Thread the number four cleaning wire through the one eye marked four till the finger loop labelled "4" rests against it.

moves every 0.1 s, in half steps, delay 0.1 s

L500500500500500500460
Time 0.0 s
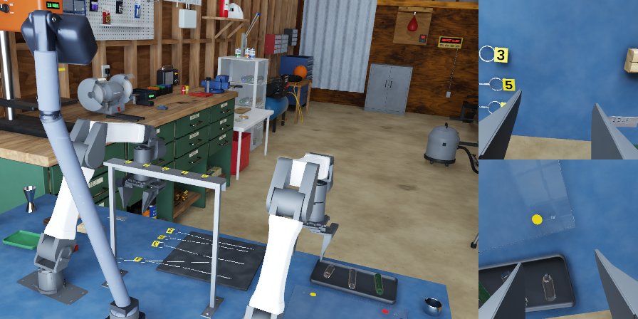C518 R556652508498600497410500543075 L422654572499600498410500543075

L501502493498492499460
L502506484497480498460
L504510472494462498473
L503514464492446497500
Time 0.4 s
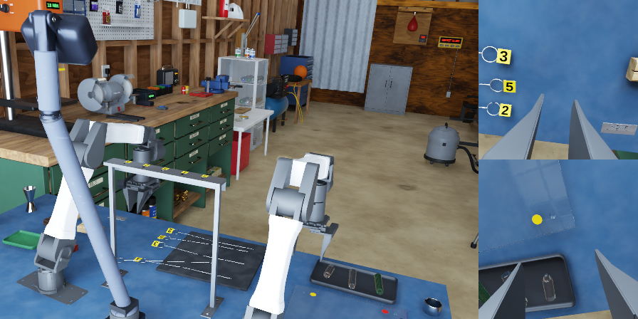C518 R556652508498600497410500543075 L423655570500600496406502535023

L503516457492436494500
L504516455491434493500
L506516454491434493500
L507518455491434493500
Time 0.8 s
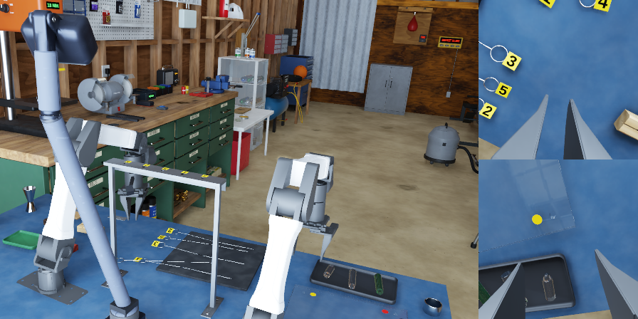C518 R556652508498600497410500543075 L424659561507599491400506492022

L506520454491434495500
L504520452489434494500
L505520451489432494500
L507518452491432493500
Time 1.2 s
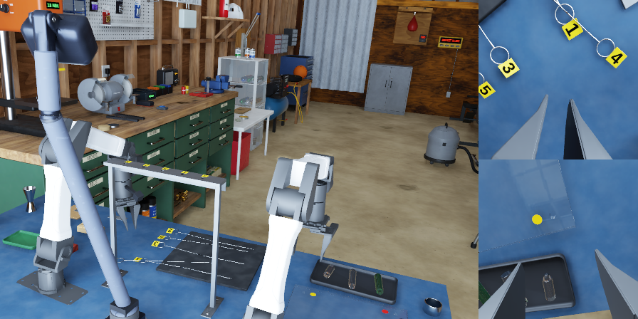C518 R556652508498600497410500543075 L425663552515598489414508449022

L509518453492434494500
L507516455489434494500
L504516455489432494500
L504516455489434494500
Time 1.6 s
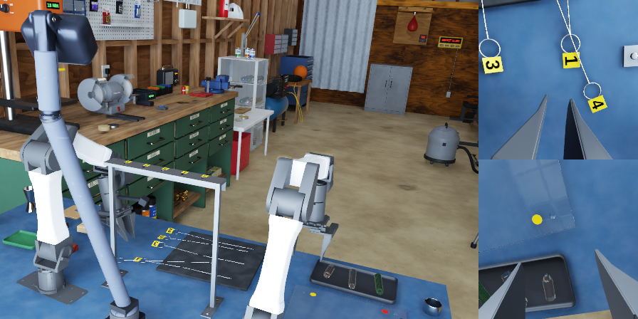C518 R556652508498600497410500543075 L427666543524597492447506415022

L504516460492438494500
L506516464492446494500
L504514472494458495500
L502510478494470498500
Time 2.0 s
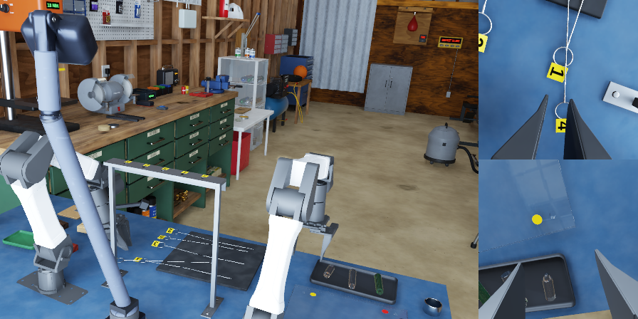C518 R556652508498600497410500543075 L427669535530595497485502401022

L500506484497482498500
hold
L500502497500498500500
hold
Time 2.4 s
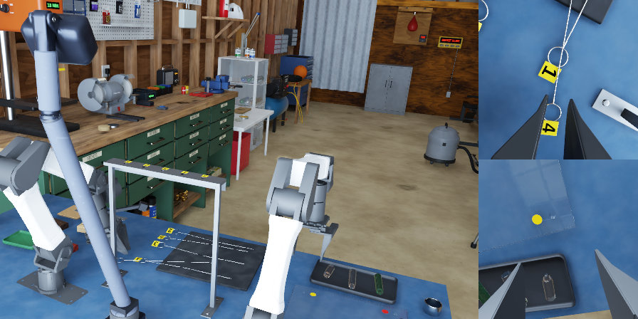C518 R556652508498600497410500543075 L427670533531595499496500400022

hold
L504508501
L512518501500504503500
L514528501501504506500
L512532501501504506500
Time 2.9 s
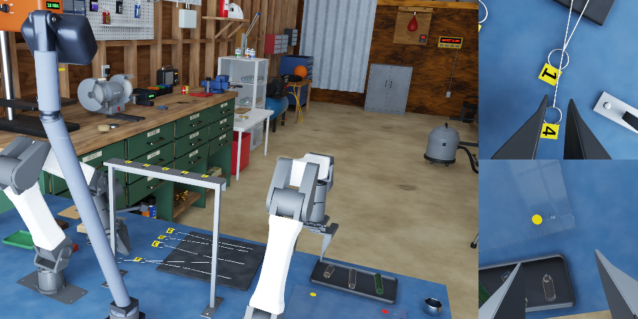C518 R556652508498600497410500543075 L428672533531595498495500400022

L506532499499502504500
L501530498
L498524499
L498518499
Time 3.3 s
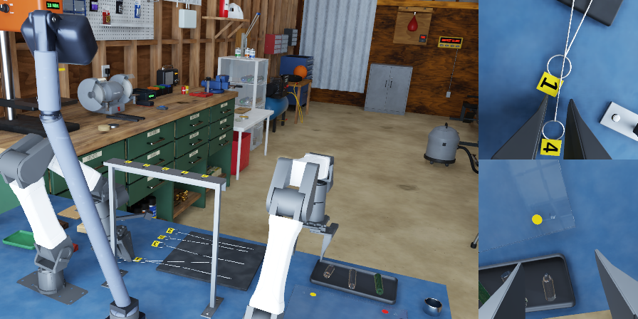C518 R556652508498600497410500543075 L430677533528596498493500400022

L500516497
hold
L498516499
hold
L498516499500500503478
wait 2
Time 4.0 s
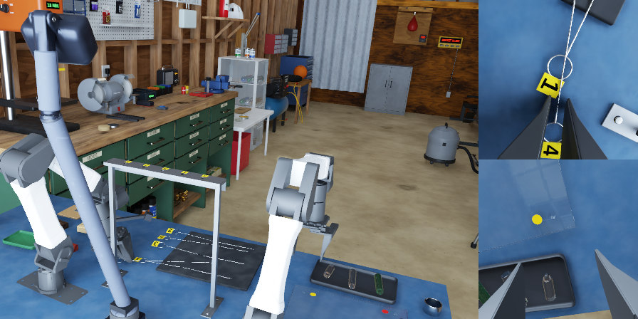C518 R556652508498600497410500543075 L430678534528596498493500400005

hold
hold
hold
hold
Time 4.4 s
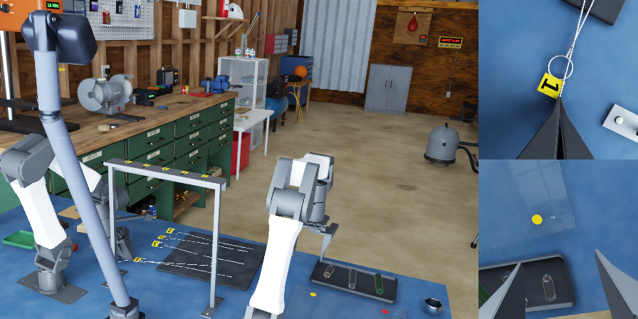C518 R556652508498600497410500543075 L430678534528596498493500400000

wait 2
L500506497
L500492497
L503476500499502502500
L511464506500504500500
L534468519503510500500
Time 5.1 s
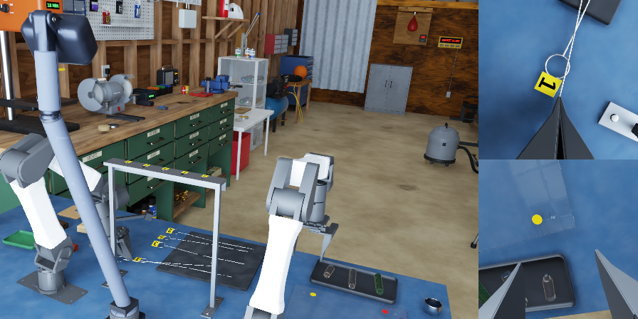C518 R556652508498600497410500543075 L430676533527596497493499400000

L553482526503514500500
L563494529501516498500
L563498526500518500500
L563500526500518500500
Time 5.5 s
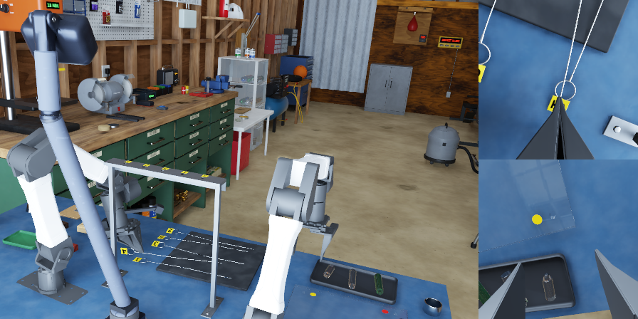C518 R556652508498600498410500543075 L439672537527596495485500401000

L563502526500518500500
L553510523500514500500
L541516519500512500500
L521522512
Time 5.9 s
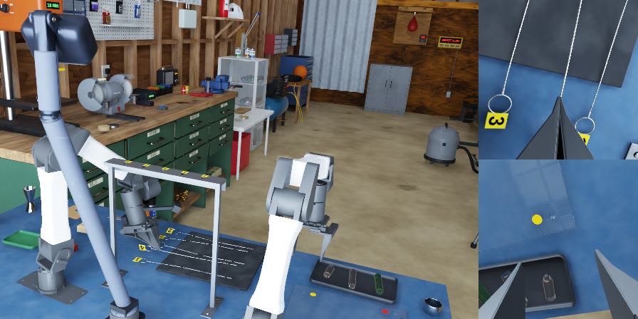C518 R556652508498600497410500543075 L451673542527596492473500404000

L508520506
L502512501
hold
L502504497
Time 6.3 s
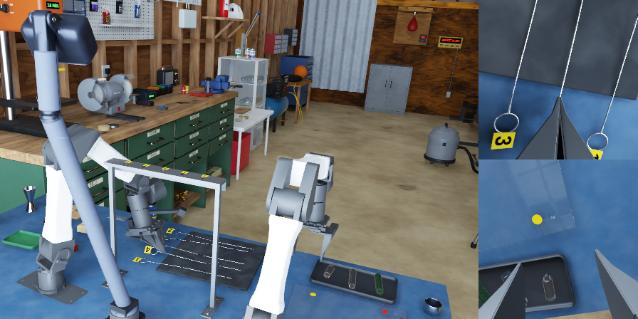C518 R556652508498600497410500543075 L453676544526596492471500404000

hold
hold
hold
L500506497500500500520
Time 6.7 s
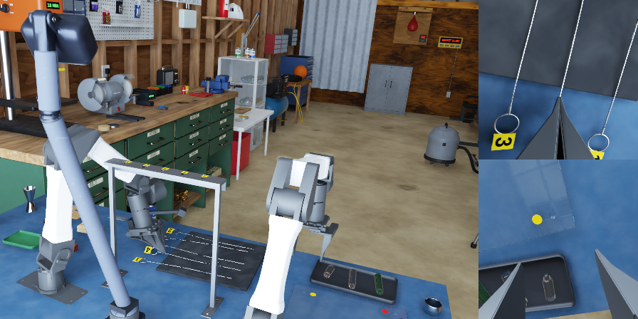C518 R556652508498600497410500543075 L453676544526596492471500404000

L498506499
L494506501498502499500
L492506501498506496500
L489508501498504496500
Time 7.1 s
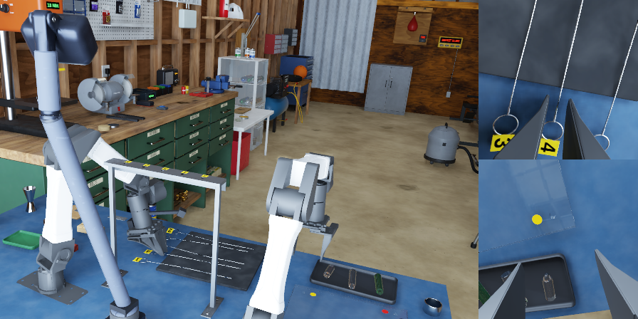C518 R556652508498600497410500543075 L453677544527596492471500404020

L489512501498502496500
L492512501
L496512502
hold
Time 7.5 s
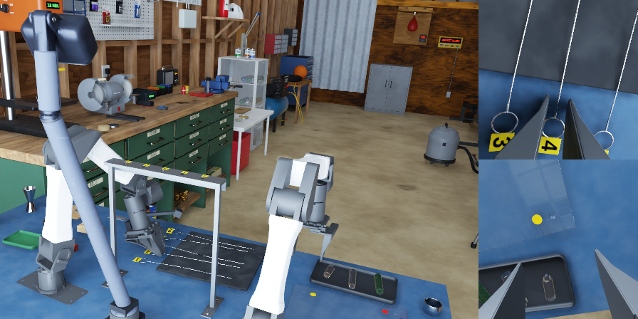C518 R556652508498600497410500543075 L451678545530595490468500405020

hold
L496512502500500503480
hold
L496512502
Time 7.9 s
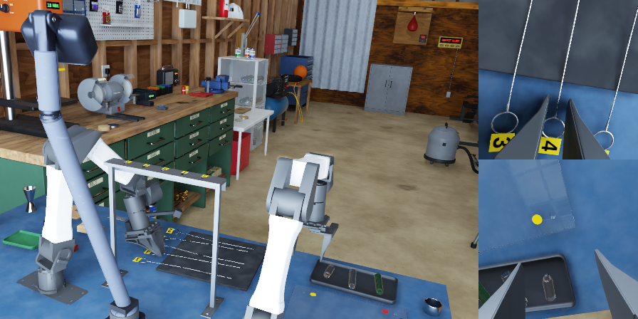C518 R556652508498600497410500543075 L451678545530595490468500405019

hold
hold
hold
hold
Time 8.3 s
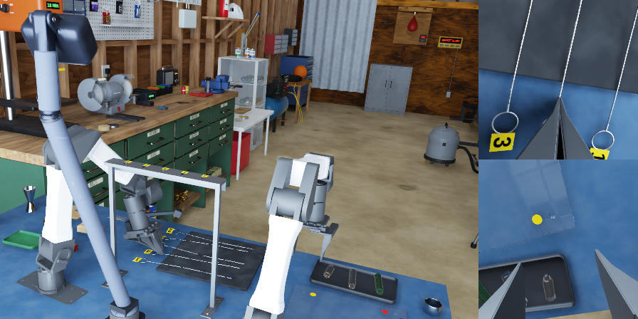C518 R556652508498600497410500543075 L451678545530595490468500405000

hold
hold
R489476504507496498475 L491492505504500501500
R477448507516492495500 L487470507508500499500
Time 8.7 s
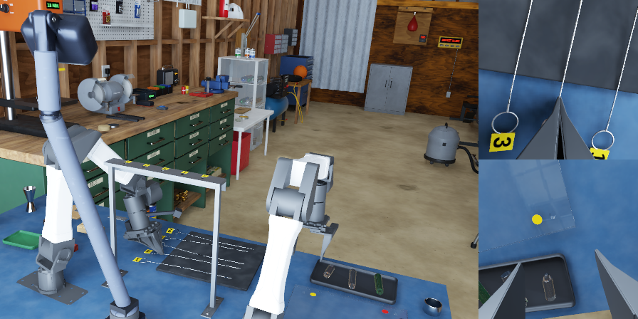C518 R556652508498600498410500543075 L451678545530595490468501405000

R466412511527486491500 L487438513515502497500
R455386513536482490500 L491410518526504493500
R443378511540480488500 L495380526537510488500
R438380505540478488500 L493360528545514487500
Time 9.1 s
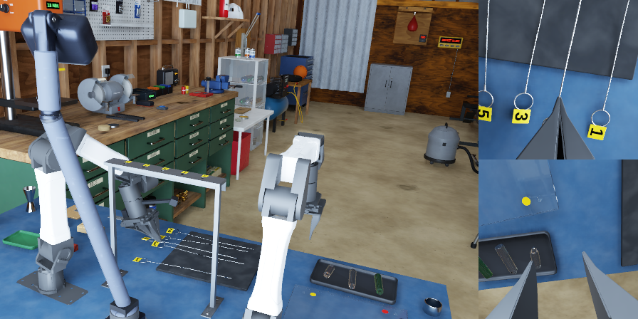C518 R549635510503598517406497534050 L449665547533594502466514407000

R433380501541476489500 L495352526551518487500
R427378499541476489500 L496354518554522486500
R421380491541476489500 L497356510554524489500
R417386483543476490500 L498356506556524490500
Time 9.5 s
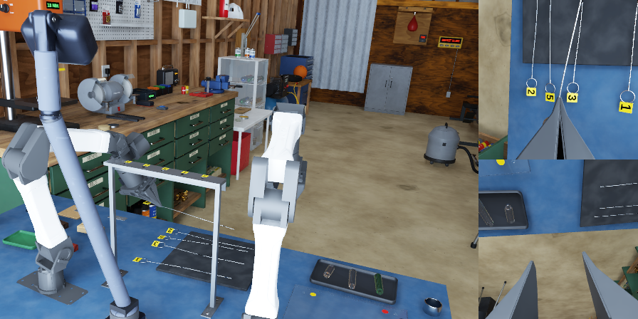C518 R535611511505589545402497517050 L449636552544585529457548423000

R416396475541474494500 L500360500555524492500
R411400471538472494500 L503362492556526493500
R402408469535470494500 L501368488558526494500
R392416466534466496500 L501372486556526496500
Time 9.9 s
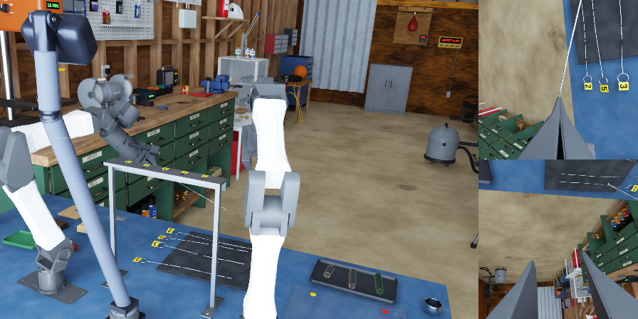C518 R517591507498573568400499498050 L449609552554568550450574455000

R384430470530464498500 L498374483556524496500
R381440480527466501500 L496376479558524497500
R376456487523466500500 L492378471558524497500
R372470491521468499500 L490378467560524498500
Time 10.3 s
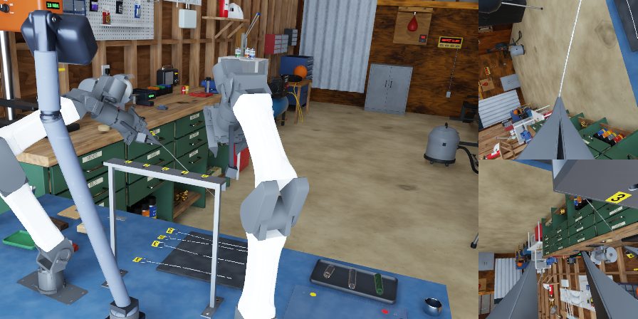C518 R493578502480559578404502473050 L449585549565545561447584495000

R371482493517472498500 L492382468558522500500
R368490493517474498500 L493386469558522500500
R365498491515476497500 L493386464560522498500
R367506488512480497500 L490390457558520497500
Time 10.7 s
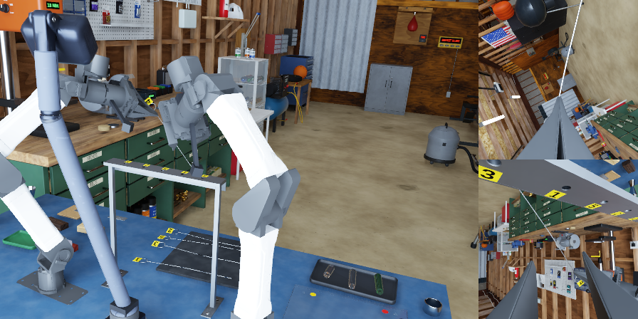C518 R467575501465550579411508455050 L447563543575520563449578536000

R381516486511484496500 L493392454558518497500
R401520484508488496500 L496394454559518496500
R425518485505492497500 L493396457561518497500
R445514490504496495500 L489400459559516496500
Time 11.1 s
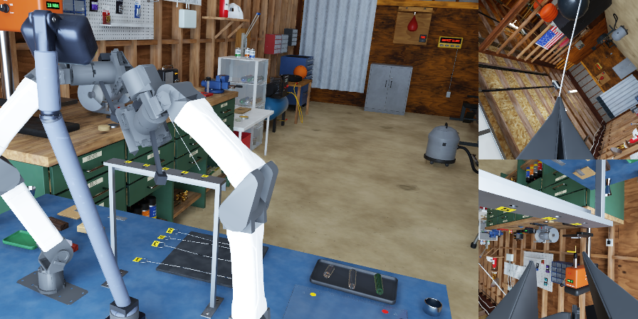C518 R446578498458546579416513448050 L446542534583494555458557570000

R467510494502498497500 L489410459555512495500
L491426463546510496500
L493444469536508496500
L491456475526504495500
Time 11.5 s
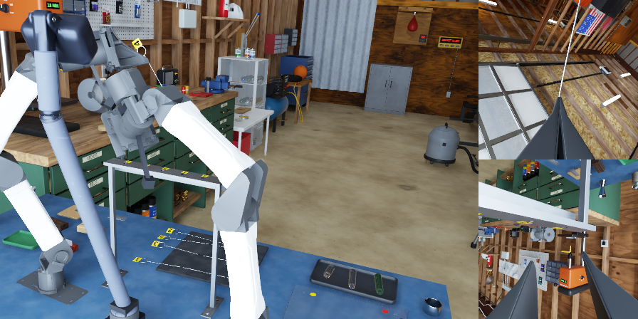C518 R440580497458546579417516447050 L445526526587475542465530589000

R497500500 L498478486514502498500
L495486491
hold
hold
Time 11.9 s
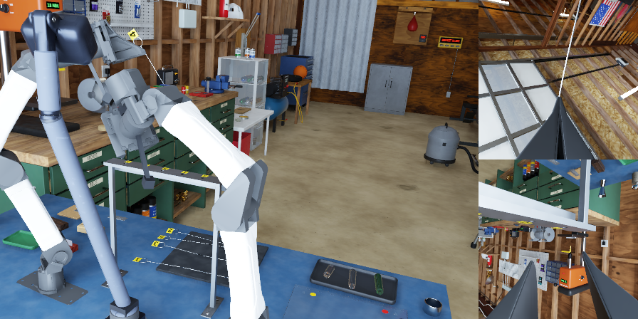C518 R440580497458546579417516447050 L444522524588471539467523592000

hold
hold
hold
hold
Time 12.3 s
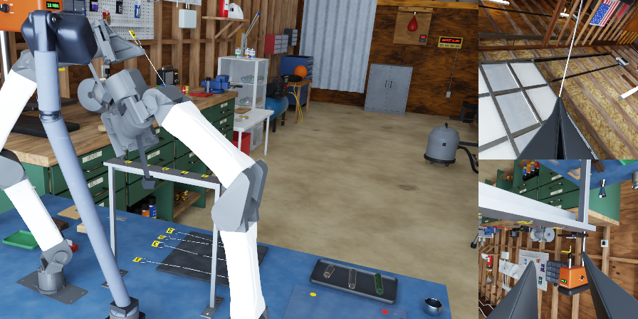C518 R440580497458546579417516447050 L444522523587470538467523592000

hold
hold
hold
hold
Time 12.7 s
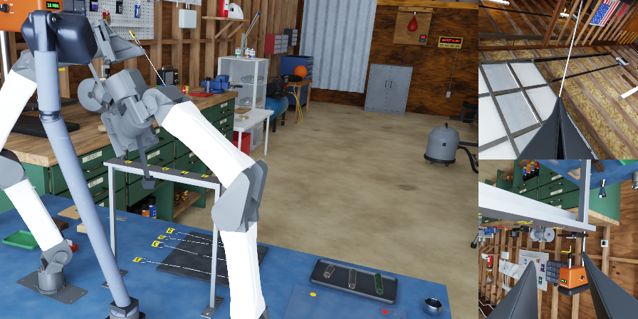C518 R440580497458546579417516447050 L444522523587470538467523592000

hold
hold
hold
hold
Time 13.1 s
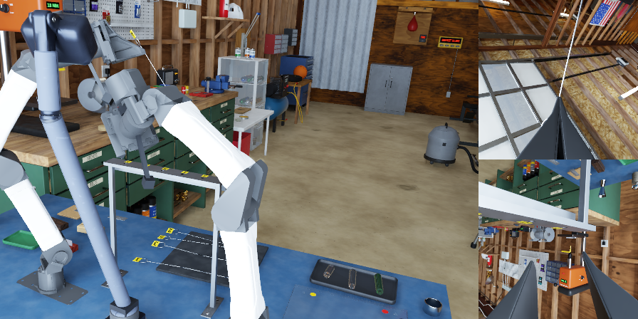C518 R440580497458546579417516447050 L444522523587470538467523592000

hold
hold
hold
hold
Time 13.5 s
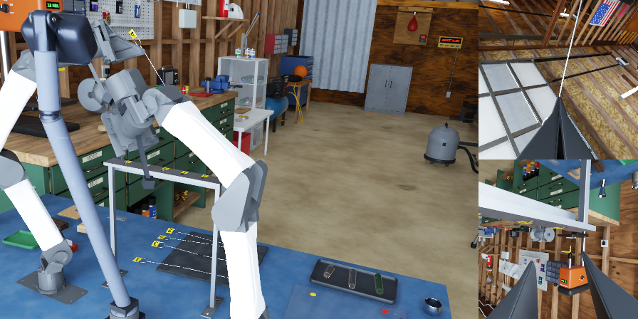C518 R440580497458546579417516447050 L444522523587470538467523592000

hold
hold
hold
hold
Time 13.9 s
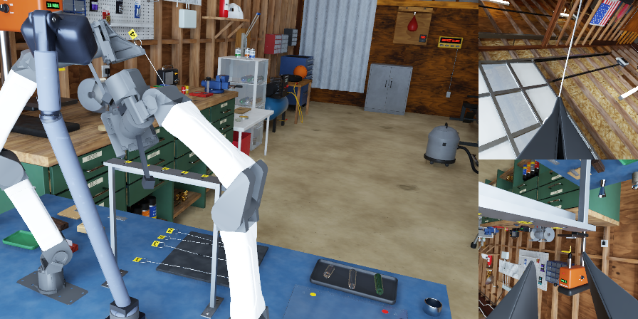C518 R440580497458546579417516447050 L444522523587470538467523592000

L483500489504500501500
L461502475507500501500
L440508460510500503500
L421508451512498504500
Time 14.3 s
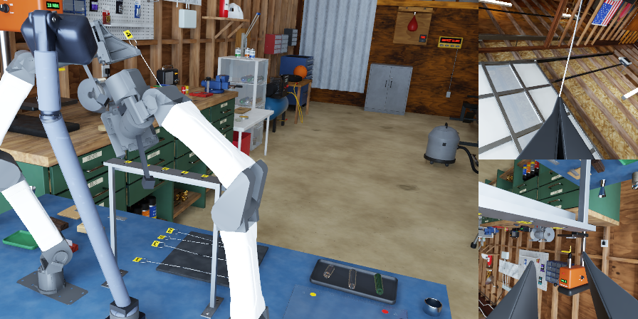C518 R440580497458546579417516447050 L439522520588469537468520593000

L440506460
L472504478503498502500
hold
hold
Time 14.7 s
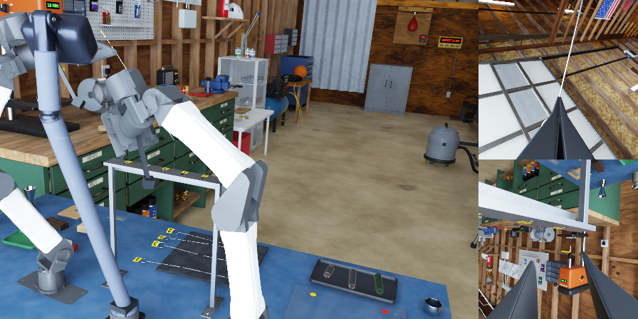C518 R440580497458546579417516447050 L430523514588469537466514593000

hold
hold
hold
hold
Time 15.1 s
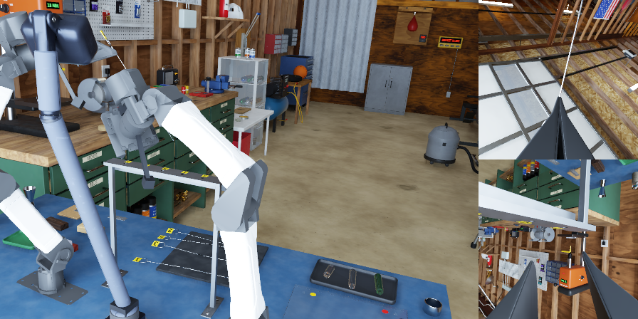C518 R440580497458546579417516447050 L429523514587469537465514593000

hold
hold
hold
hold
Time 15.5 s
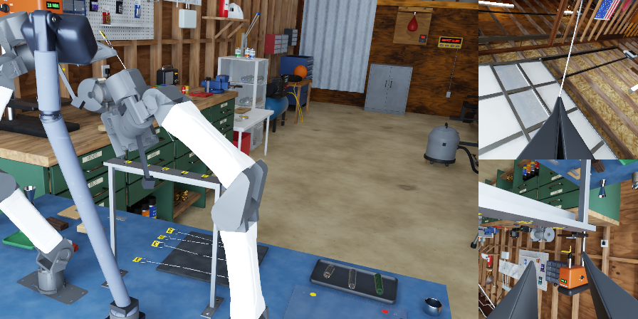C518 R440580497458546579417516447050 L430523514588469537466514593000

hold
L491506485503500502500
L479510471506498502500
L462512455509500502500
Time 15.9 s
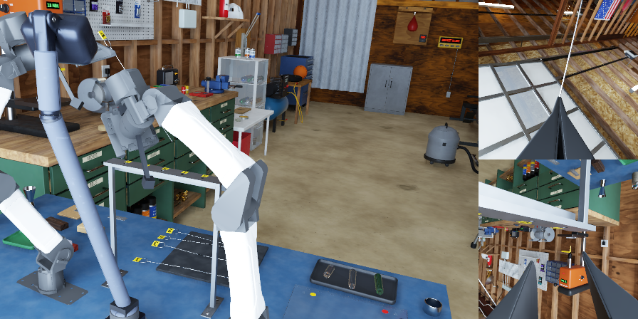C518 R440580497458546579417516447050 L428523512588470537465512593000

L451512446509502502500
L439512445510504500500
L432516457507500501500
L439520465509502502500
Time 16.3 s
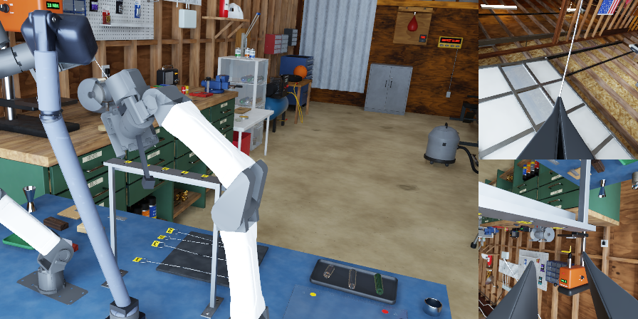C518 R440580497458546579417516447050 L418526503588468536464506593000

L450520473508500503500
L462518478508500503500
L472514483506500502500
L483508489
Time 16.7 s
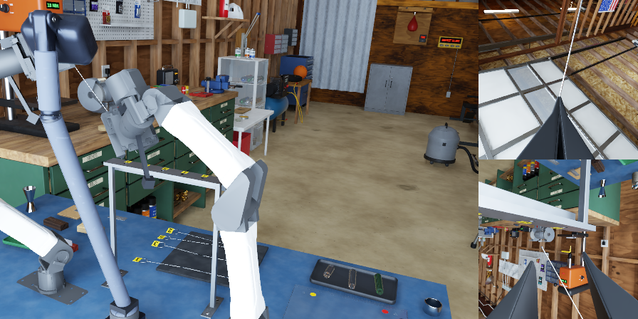C518 R440580497458546579417516447050 L409529498588468534464501593000

hold
L497500498
hold
hold
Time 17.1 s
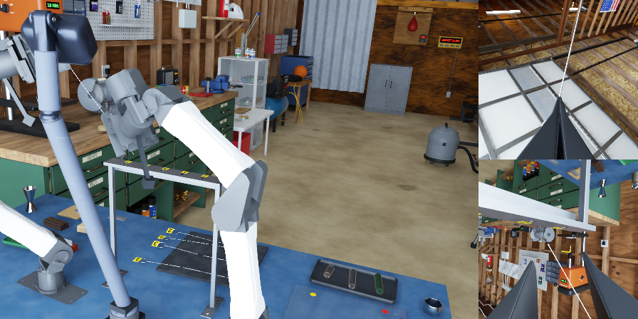C518 R440580497458546579417516447050 L408530497588468534464501593000

hold
hold
hold
hold
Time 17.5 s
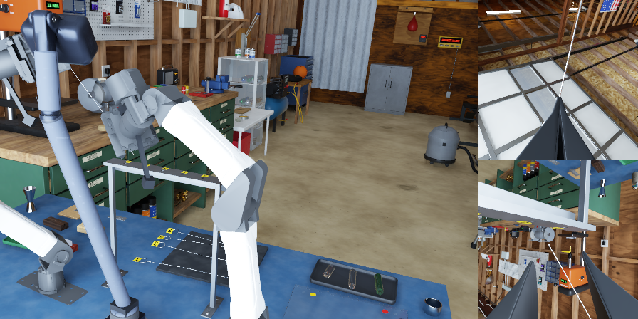C518 R440580497458546579417516447050 L407530497588468534465501594000

hold
hold
hold
hold
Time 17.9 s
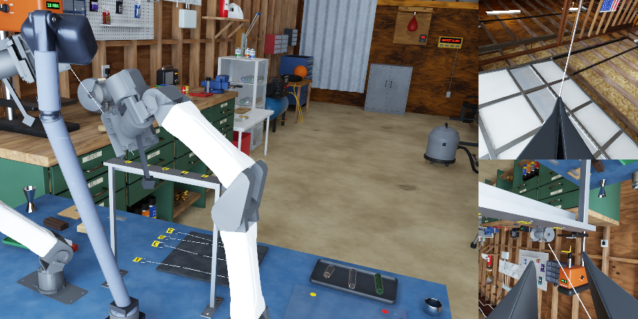C518 R440580497458546579417516447050 L407530497588468534465501594000

hold
hold
hold
hold
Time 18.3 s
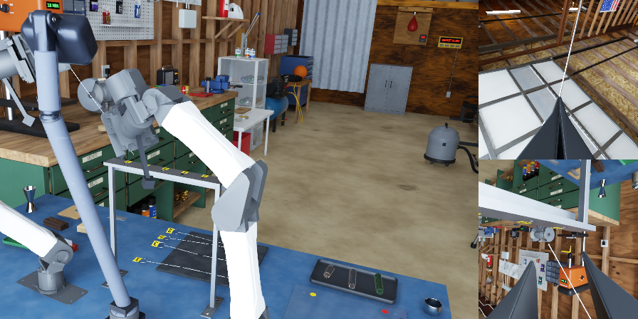C518 R440580497458546579417516447050 L407530497588468534465501594000

hold
hold
hold
hold
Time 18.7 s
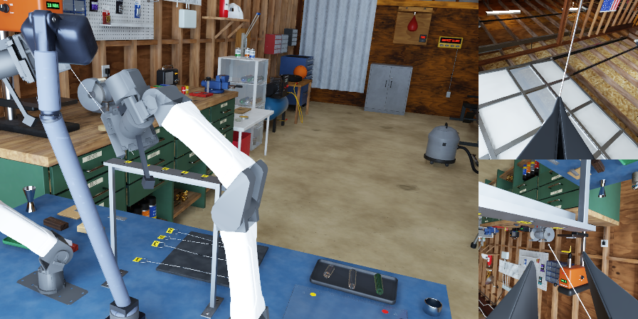C518 R440580497458546579417516447050 L407530497588468534465501594000

hold
hold
hold
hold
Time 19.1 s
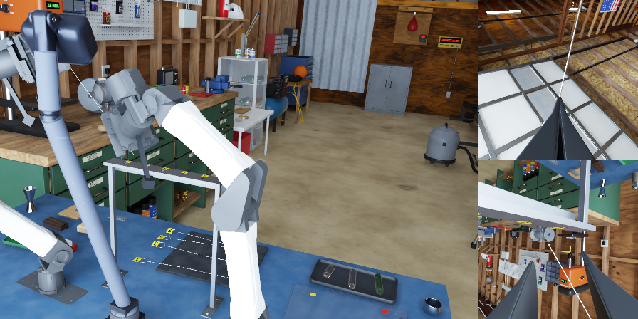C518 R440580497458546579417516447050 L407530497588468534465501594000

hold
hold
R489496511500498503500 L497504500502498501500
R480494525502498507500 L496506502500496503500
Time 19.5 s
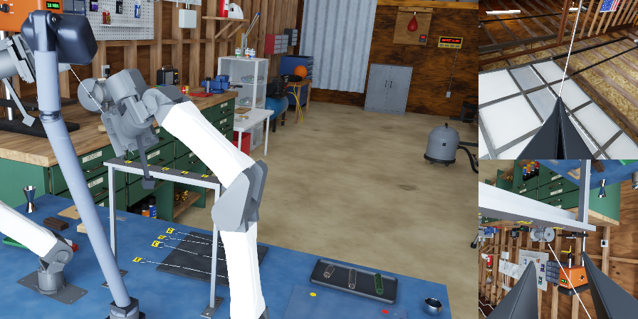C518 R440580497458546579417516447050 L407530497588468534464501593000

R472492536503498510500 L496508505500496503500
R471492543504498511500 L495508506499496502500
R471492543504498511500 L498508506499496502500
R474492536503498510500
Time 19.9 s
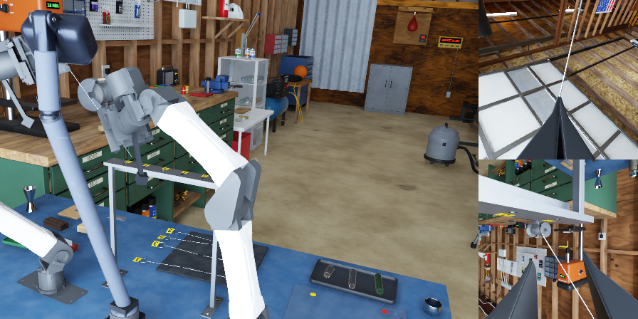C518 R435578504454541579417511445050 L407531498588469536462501593000

R478494528502498507500
R484498520502498504500
R490500513
hold
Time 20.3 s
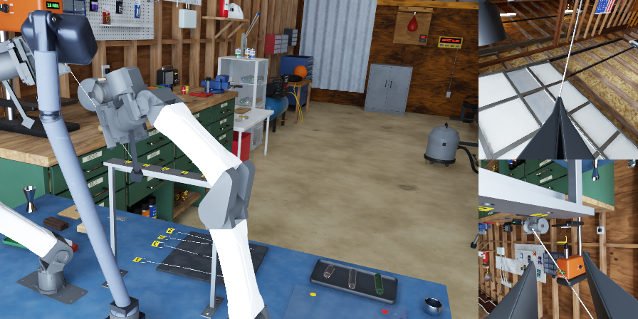C518 R431578508451538579417508445050 L407532498588470536462501592000

hold
R499500502500500500500
hold
hold
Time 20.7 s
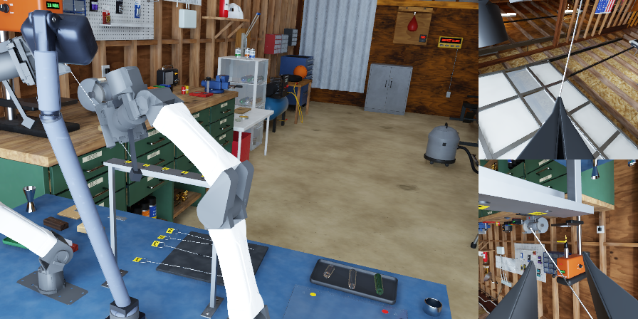C518 R431577509451538579417508445050 L407532498588470536462501592000

hold
R500502503500500500460
R500502503500500500460
R499504502498500499461
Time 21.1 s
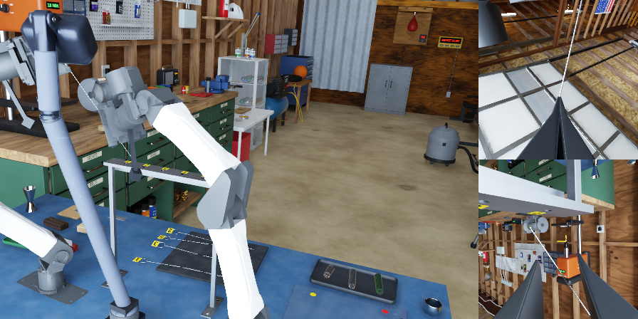C518 R431577509451537579417508445028 L407532498588470536462501592000

R500500500
R502500501500500500500
hold
hold
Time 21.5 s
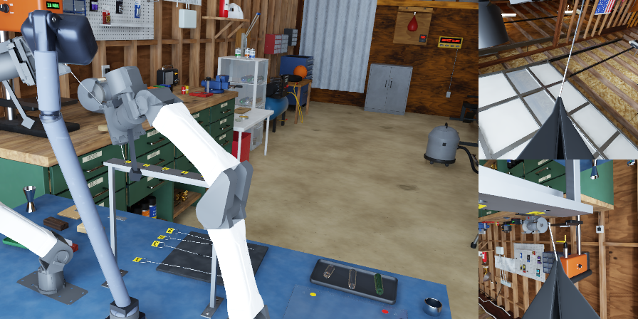C518 R430577509451538578417508444000 L407532498588470536462501592000

hold
R507506501 L500502500
R509508502 L500506500
R509510502 L498508499
R508506503 L497508498
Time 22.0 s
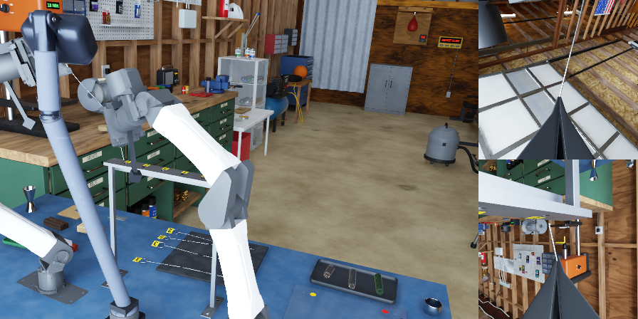C518 R431578509451538578418508444000 L408533499588470537462501592000

R509506502 L497508498
R508508503 L497508498
R508512503 L497512498
R508514503 L498514499
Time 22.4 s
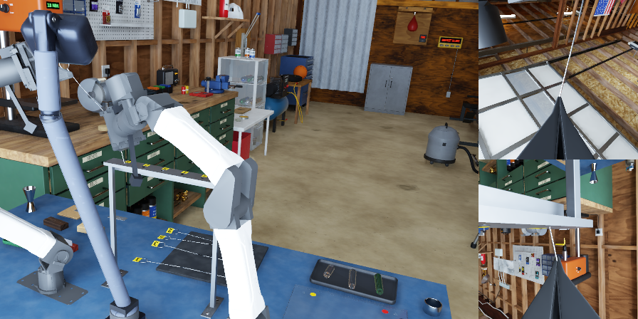C518 R431581509451539578418508444000 L408535499588470537462501592000

R510514503 L498514499
R510512503 L498514499501500498500
R508506503 L498510499
hold
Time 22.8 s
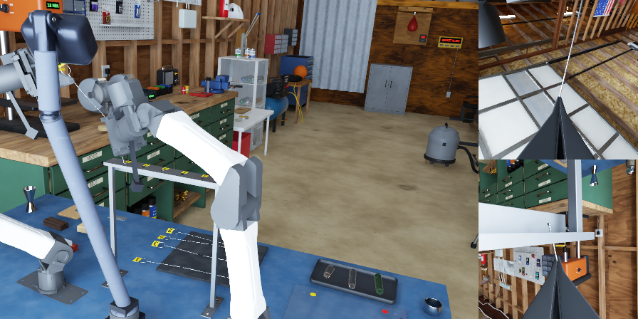C518 R431584509451538578418508444000 L408538499588470537462501592000

hold
hold
R506494505502502501540
hold
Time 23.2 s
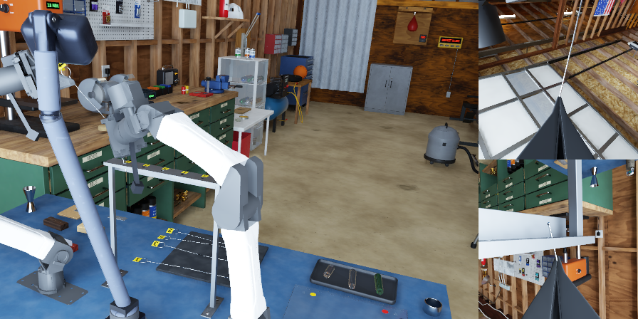C518 R431585509451539578418508444003 L408539499588470537462501592000

hold
R504494501
R508492496 L501502498500502503500
R514490488 L512506504499502507500
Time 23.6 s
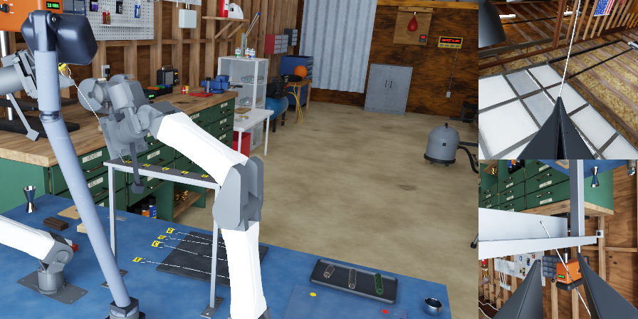C518 R432585508451539578418508444040 L408539499588470536462501593000

R525484471 L525514510499504512500
R540480445 L542526515496508518500
R549474427 L554536519494510523500
R553470419 L561542520493512528500
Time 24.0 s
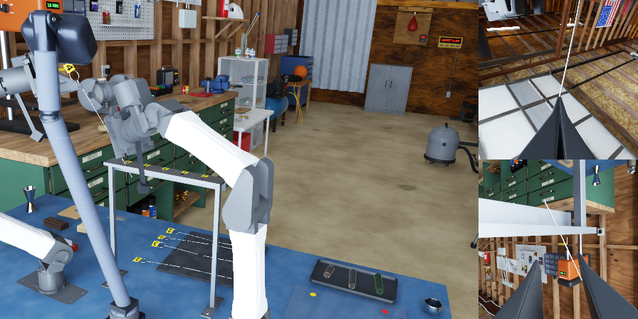C518 R437582501451538578417508444040 L414542501592478533466499594000

R548472426 L561552520494512531500
R539482437 L556562519494514531500
R528492458 L552570515495514529500
R514498478 L537556508498512522500
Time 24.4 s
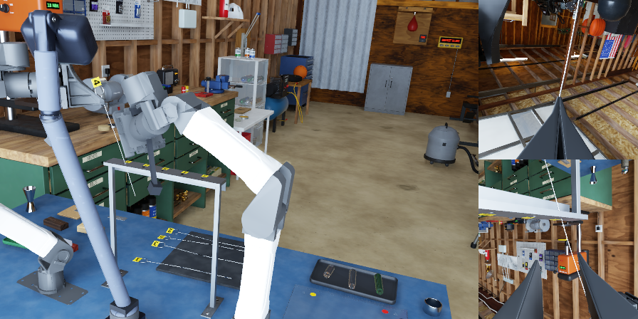C518 R445577488451538578417508444040 L425553505596498526474498596000

L519530505
hold
hold
L502502501499498502500
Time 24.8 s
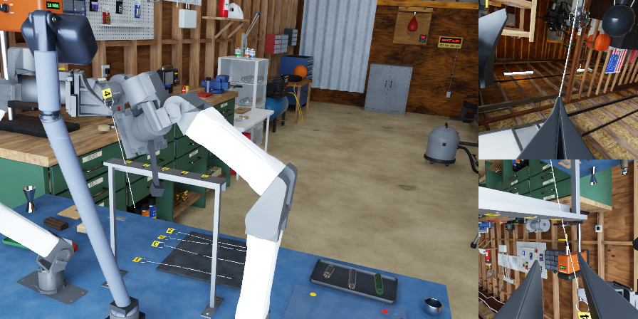C518 R446577486451538578417508444040 L428558506597505522478496598000

hold
hold
hold
hold
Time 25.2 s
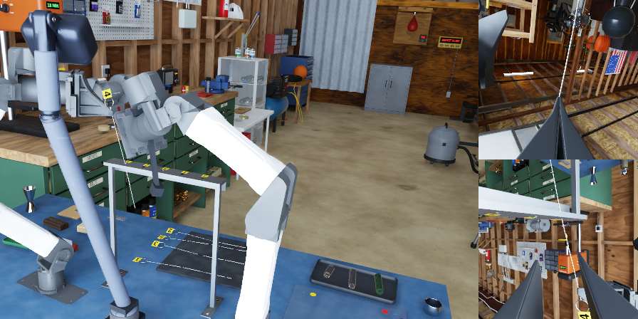C518 R446577486451538578417508444040 L428558506598506521479497598000

hold
L500500503
hold
hold
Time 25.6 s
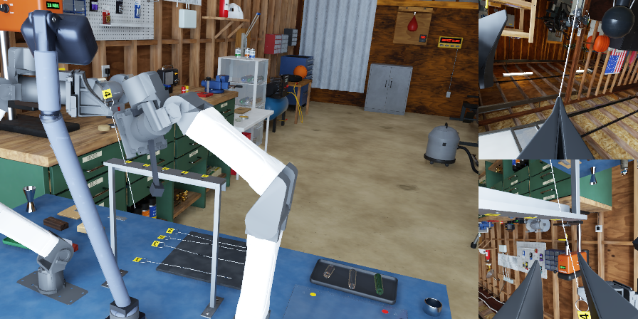C518 R446577486451538578417508444040 L428558506597506522478497598000

hold
hold
hold
hold
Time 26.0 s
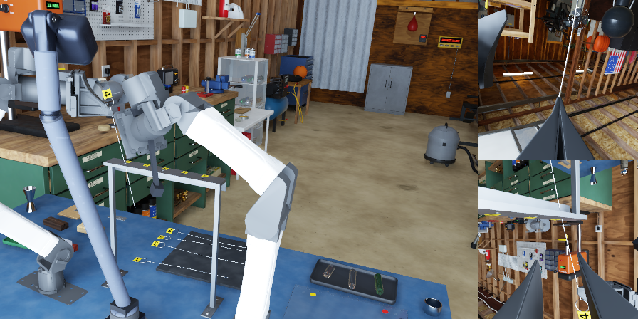C518 R446577486451538578417508444040 L428558506597506522478497598000

hold
hold
hold
hold
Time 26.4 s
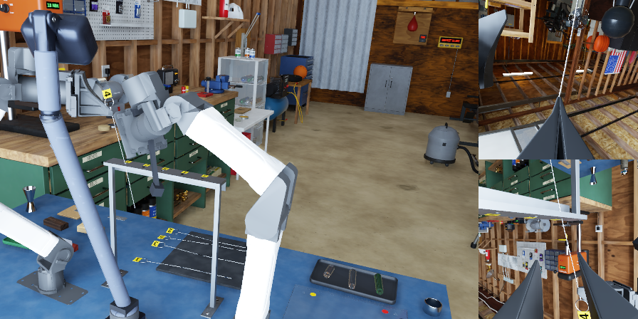C518 R446577486451538578417508444040 L428558506597506522478497598000

hold
hold
hold
hold
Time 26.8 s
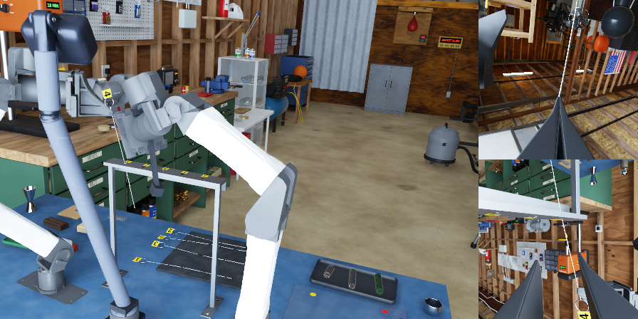C518 R446577486451538578417508444040 L428558506597506522478497598000

hold
hold
hold
hold
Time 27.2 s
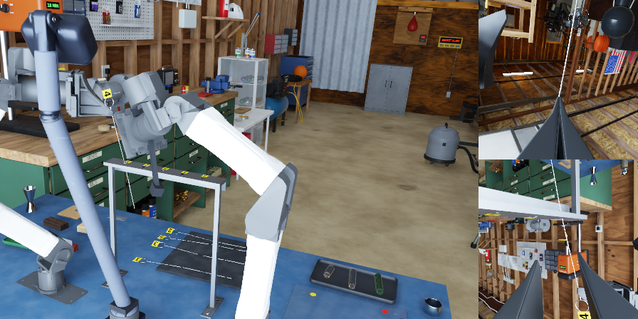C518 R446577486451538578417508444040 L428558506597506522478497598000

hold
hold
hold
hold
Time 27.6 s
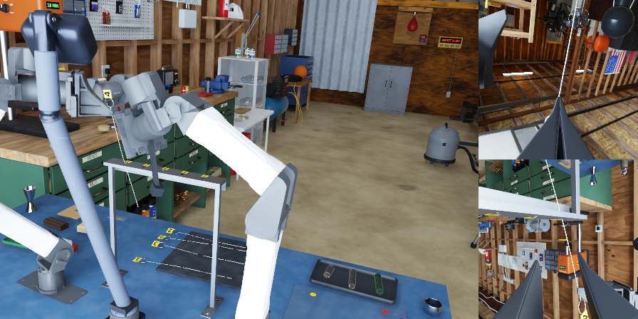C518 R446577486451538578417508444040 L428558506597506522478497598000

L506516505501502506500
L513534505500508510500
L521554506499512514500
L525564504498516516500
L525568504498516516500
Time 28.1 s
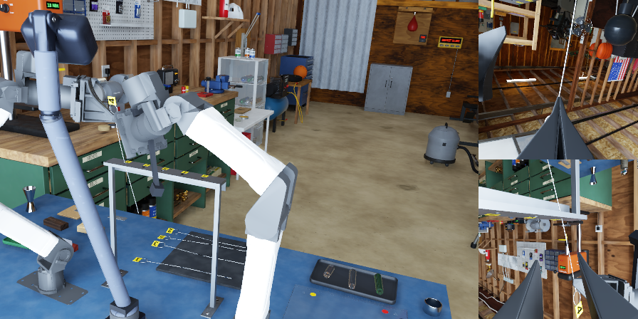C518 R446577486451538578417508444040 L431564507598512517483496598000

L523568506497514513500
L516564505499510512500
L508558503500508510500
L500546503501506508500
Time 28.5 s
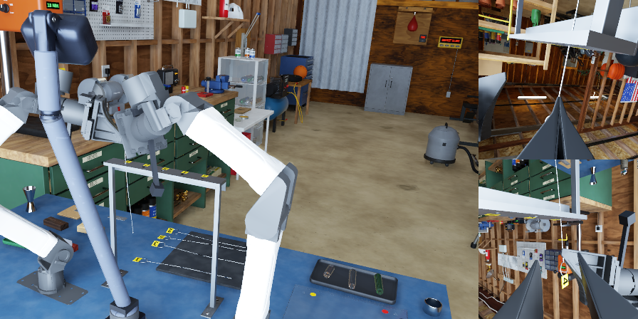C518 R446577486451538578417508444040 L435578507597522507494498600000

L500538503502504507500
L500528503
L502520501500500503500
L502510501
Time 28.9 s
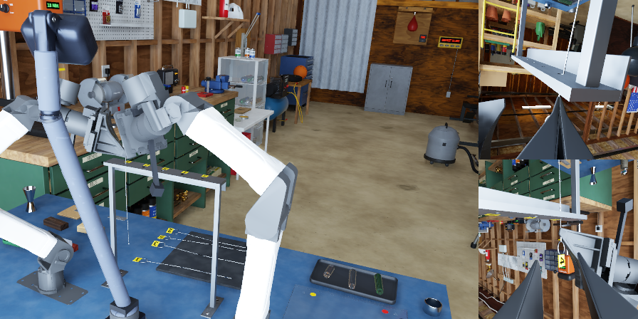C518 R446577486451538578417508444040 L435586507596526503498497600000

L502504501502500501500
hold
hold
L500504503
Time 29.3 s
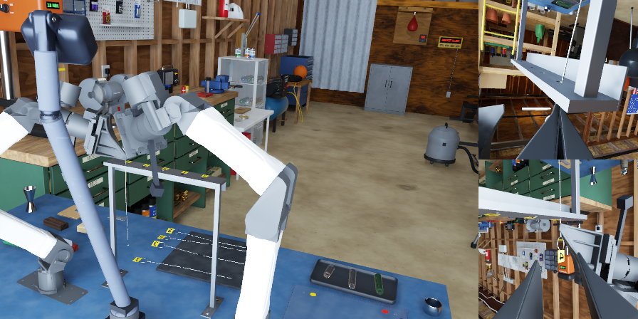C518 R446577486451538578417508444040 L435587507596527503498497600000

L500508503
L499508502
L498506503
hold
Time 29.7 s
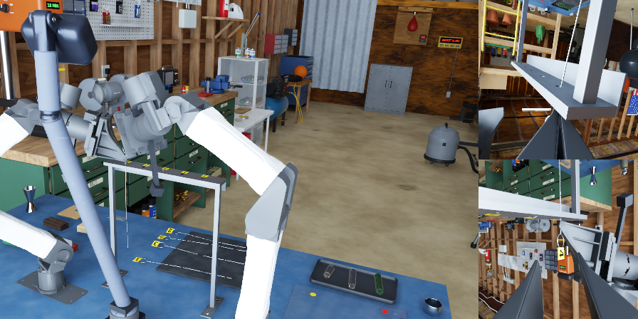C518 R446577486451538578417508444040 L435588508596528503498497600000

hold
hold
hold
L499502502500500500540
L499502502500500500540
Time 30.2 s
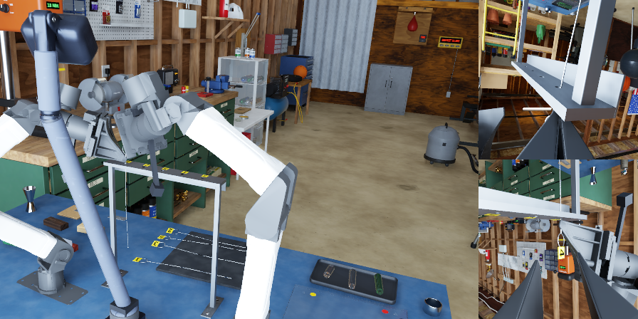C518 R446577486451538578417508444040 L435589508596527503498497600000

L500502503502500501535
hold
L500502503500498500500
hold
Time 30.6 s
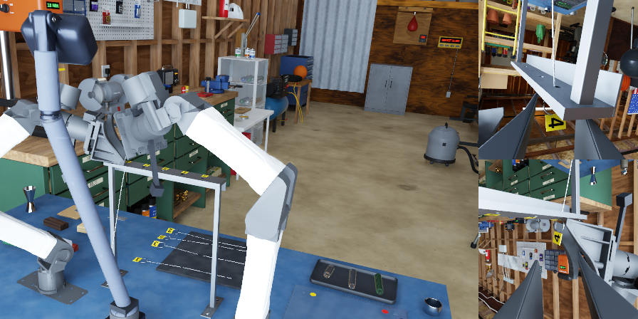C518 R446577486451538578417508444040 L435589508596527503498497600042

L493500502500496500500
L484496500500490500500
L471484498500482500500
L460466499500474500500
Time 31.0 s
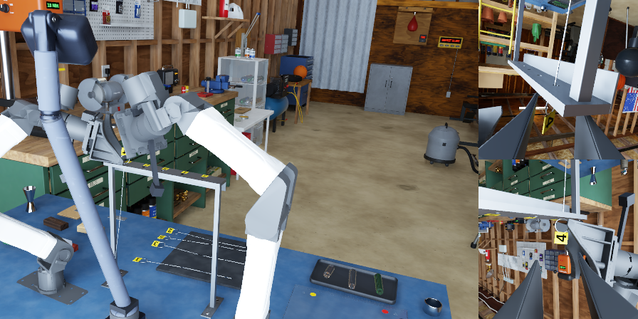C518 R446577486451538578417508444040 L433588508596527507493497600042

L462444500500476500500
L476428502500484500500
L489418504
L496416499499496502500
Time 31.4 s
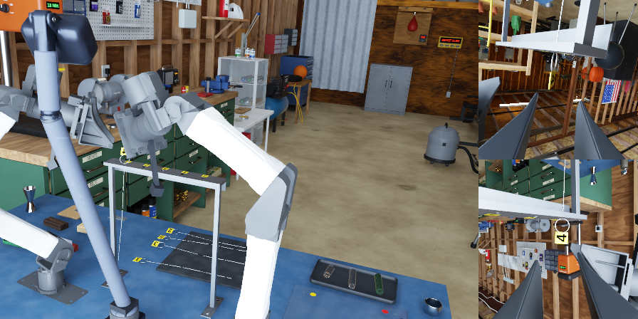C518 R446577486451538578417508444040 L427576508594526520480496598042

L498424499
L498440499
L499462502
hold
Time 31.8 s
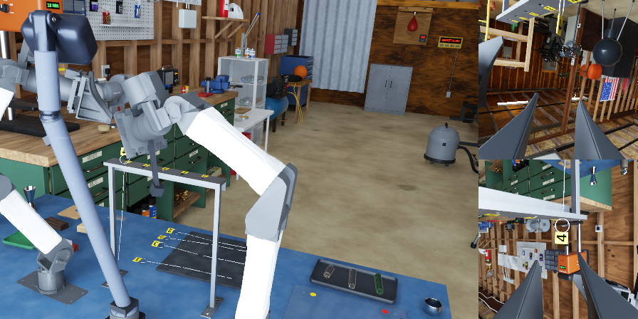C518 R446577486451538578417508444040 L427562508594527521479496598042

L499498502
hold
hold
hold
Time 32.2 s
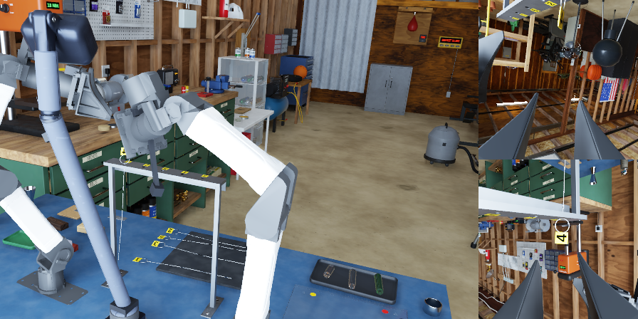C518 R446577486451538578417508444040 L427561508594527521479497598042

hold
hold
hold
hold
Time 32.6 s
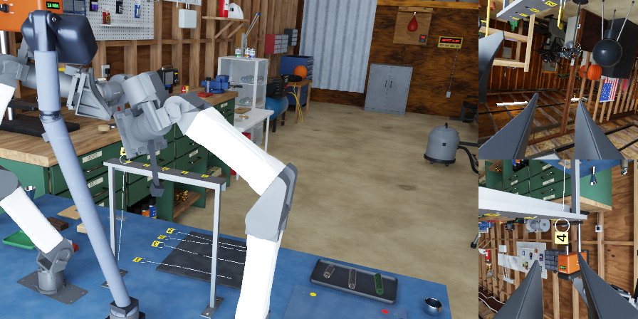C518 R446577486451538578417508444040 L427561508594527521479497598042

hold
hold
hold
hold
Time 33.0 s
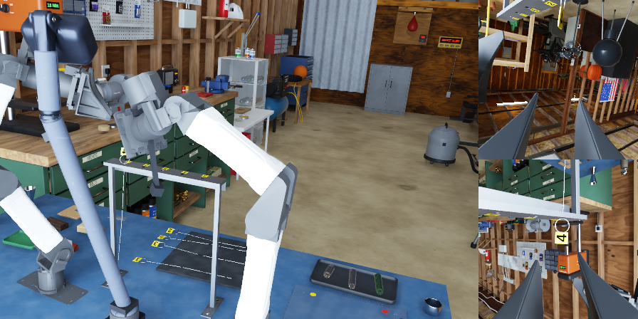C518 R446577486451538578417508444040 L427561508594527521479497598042

done
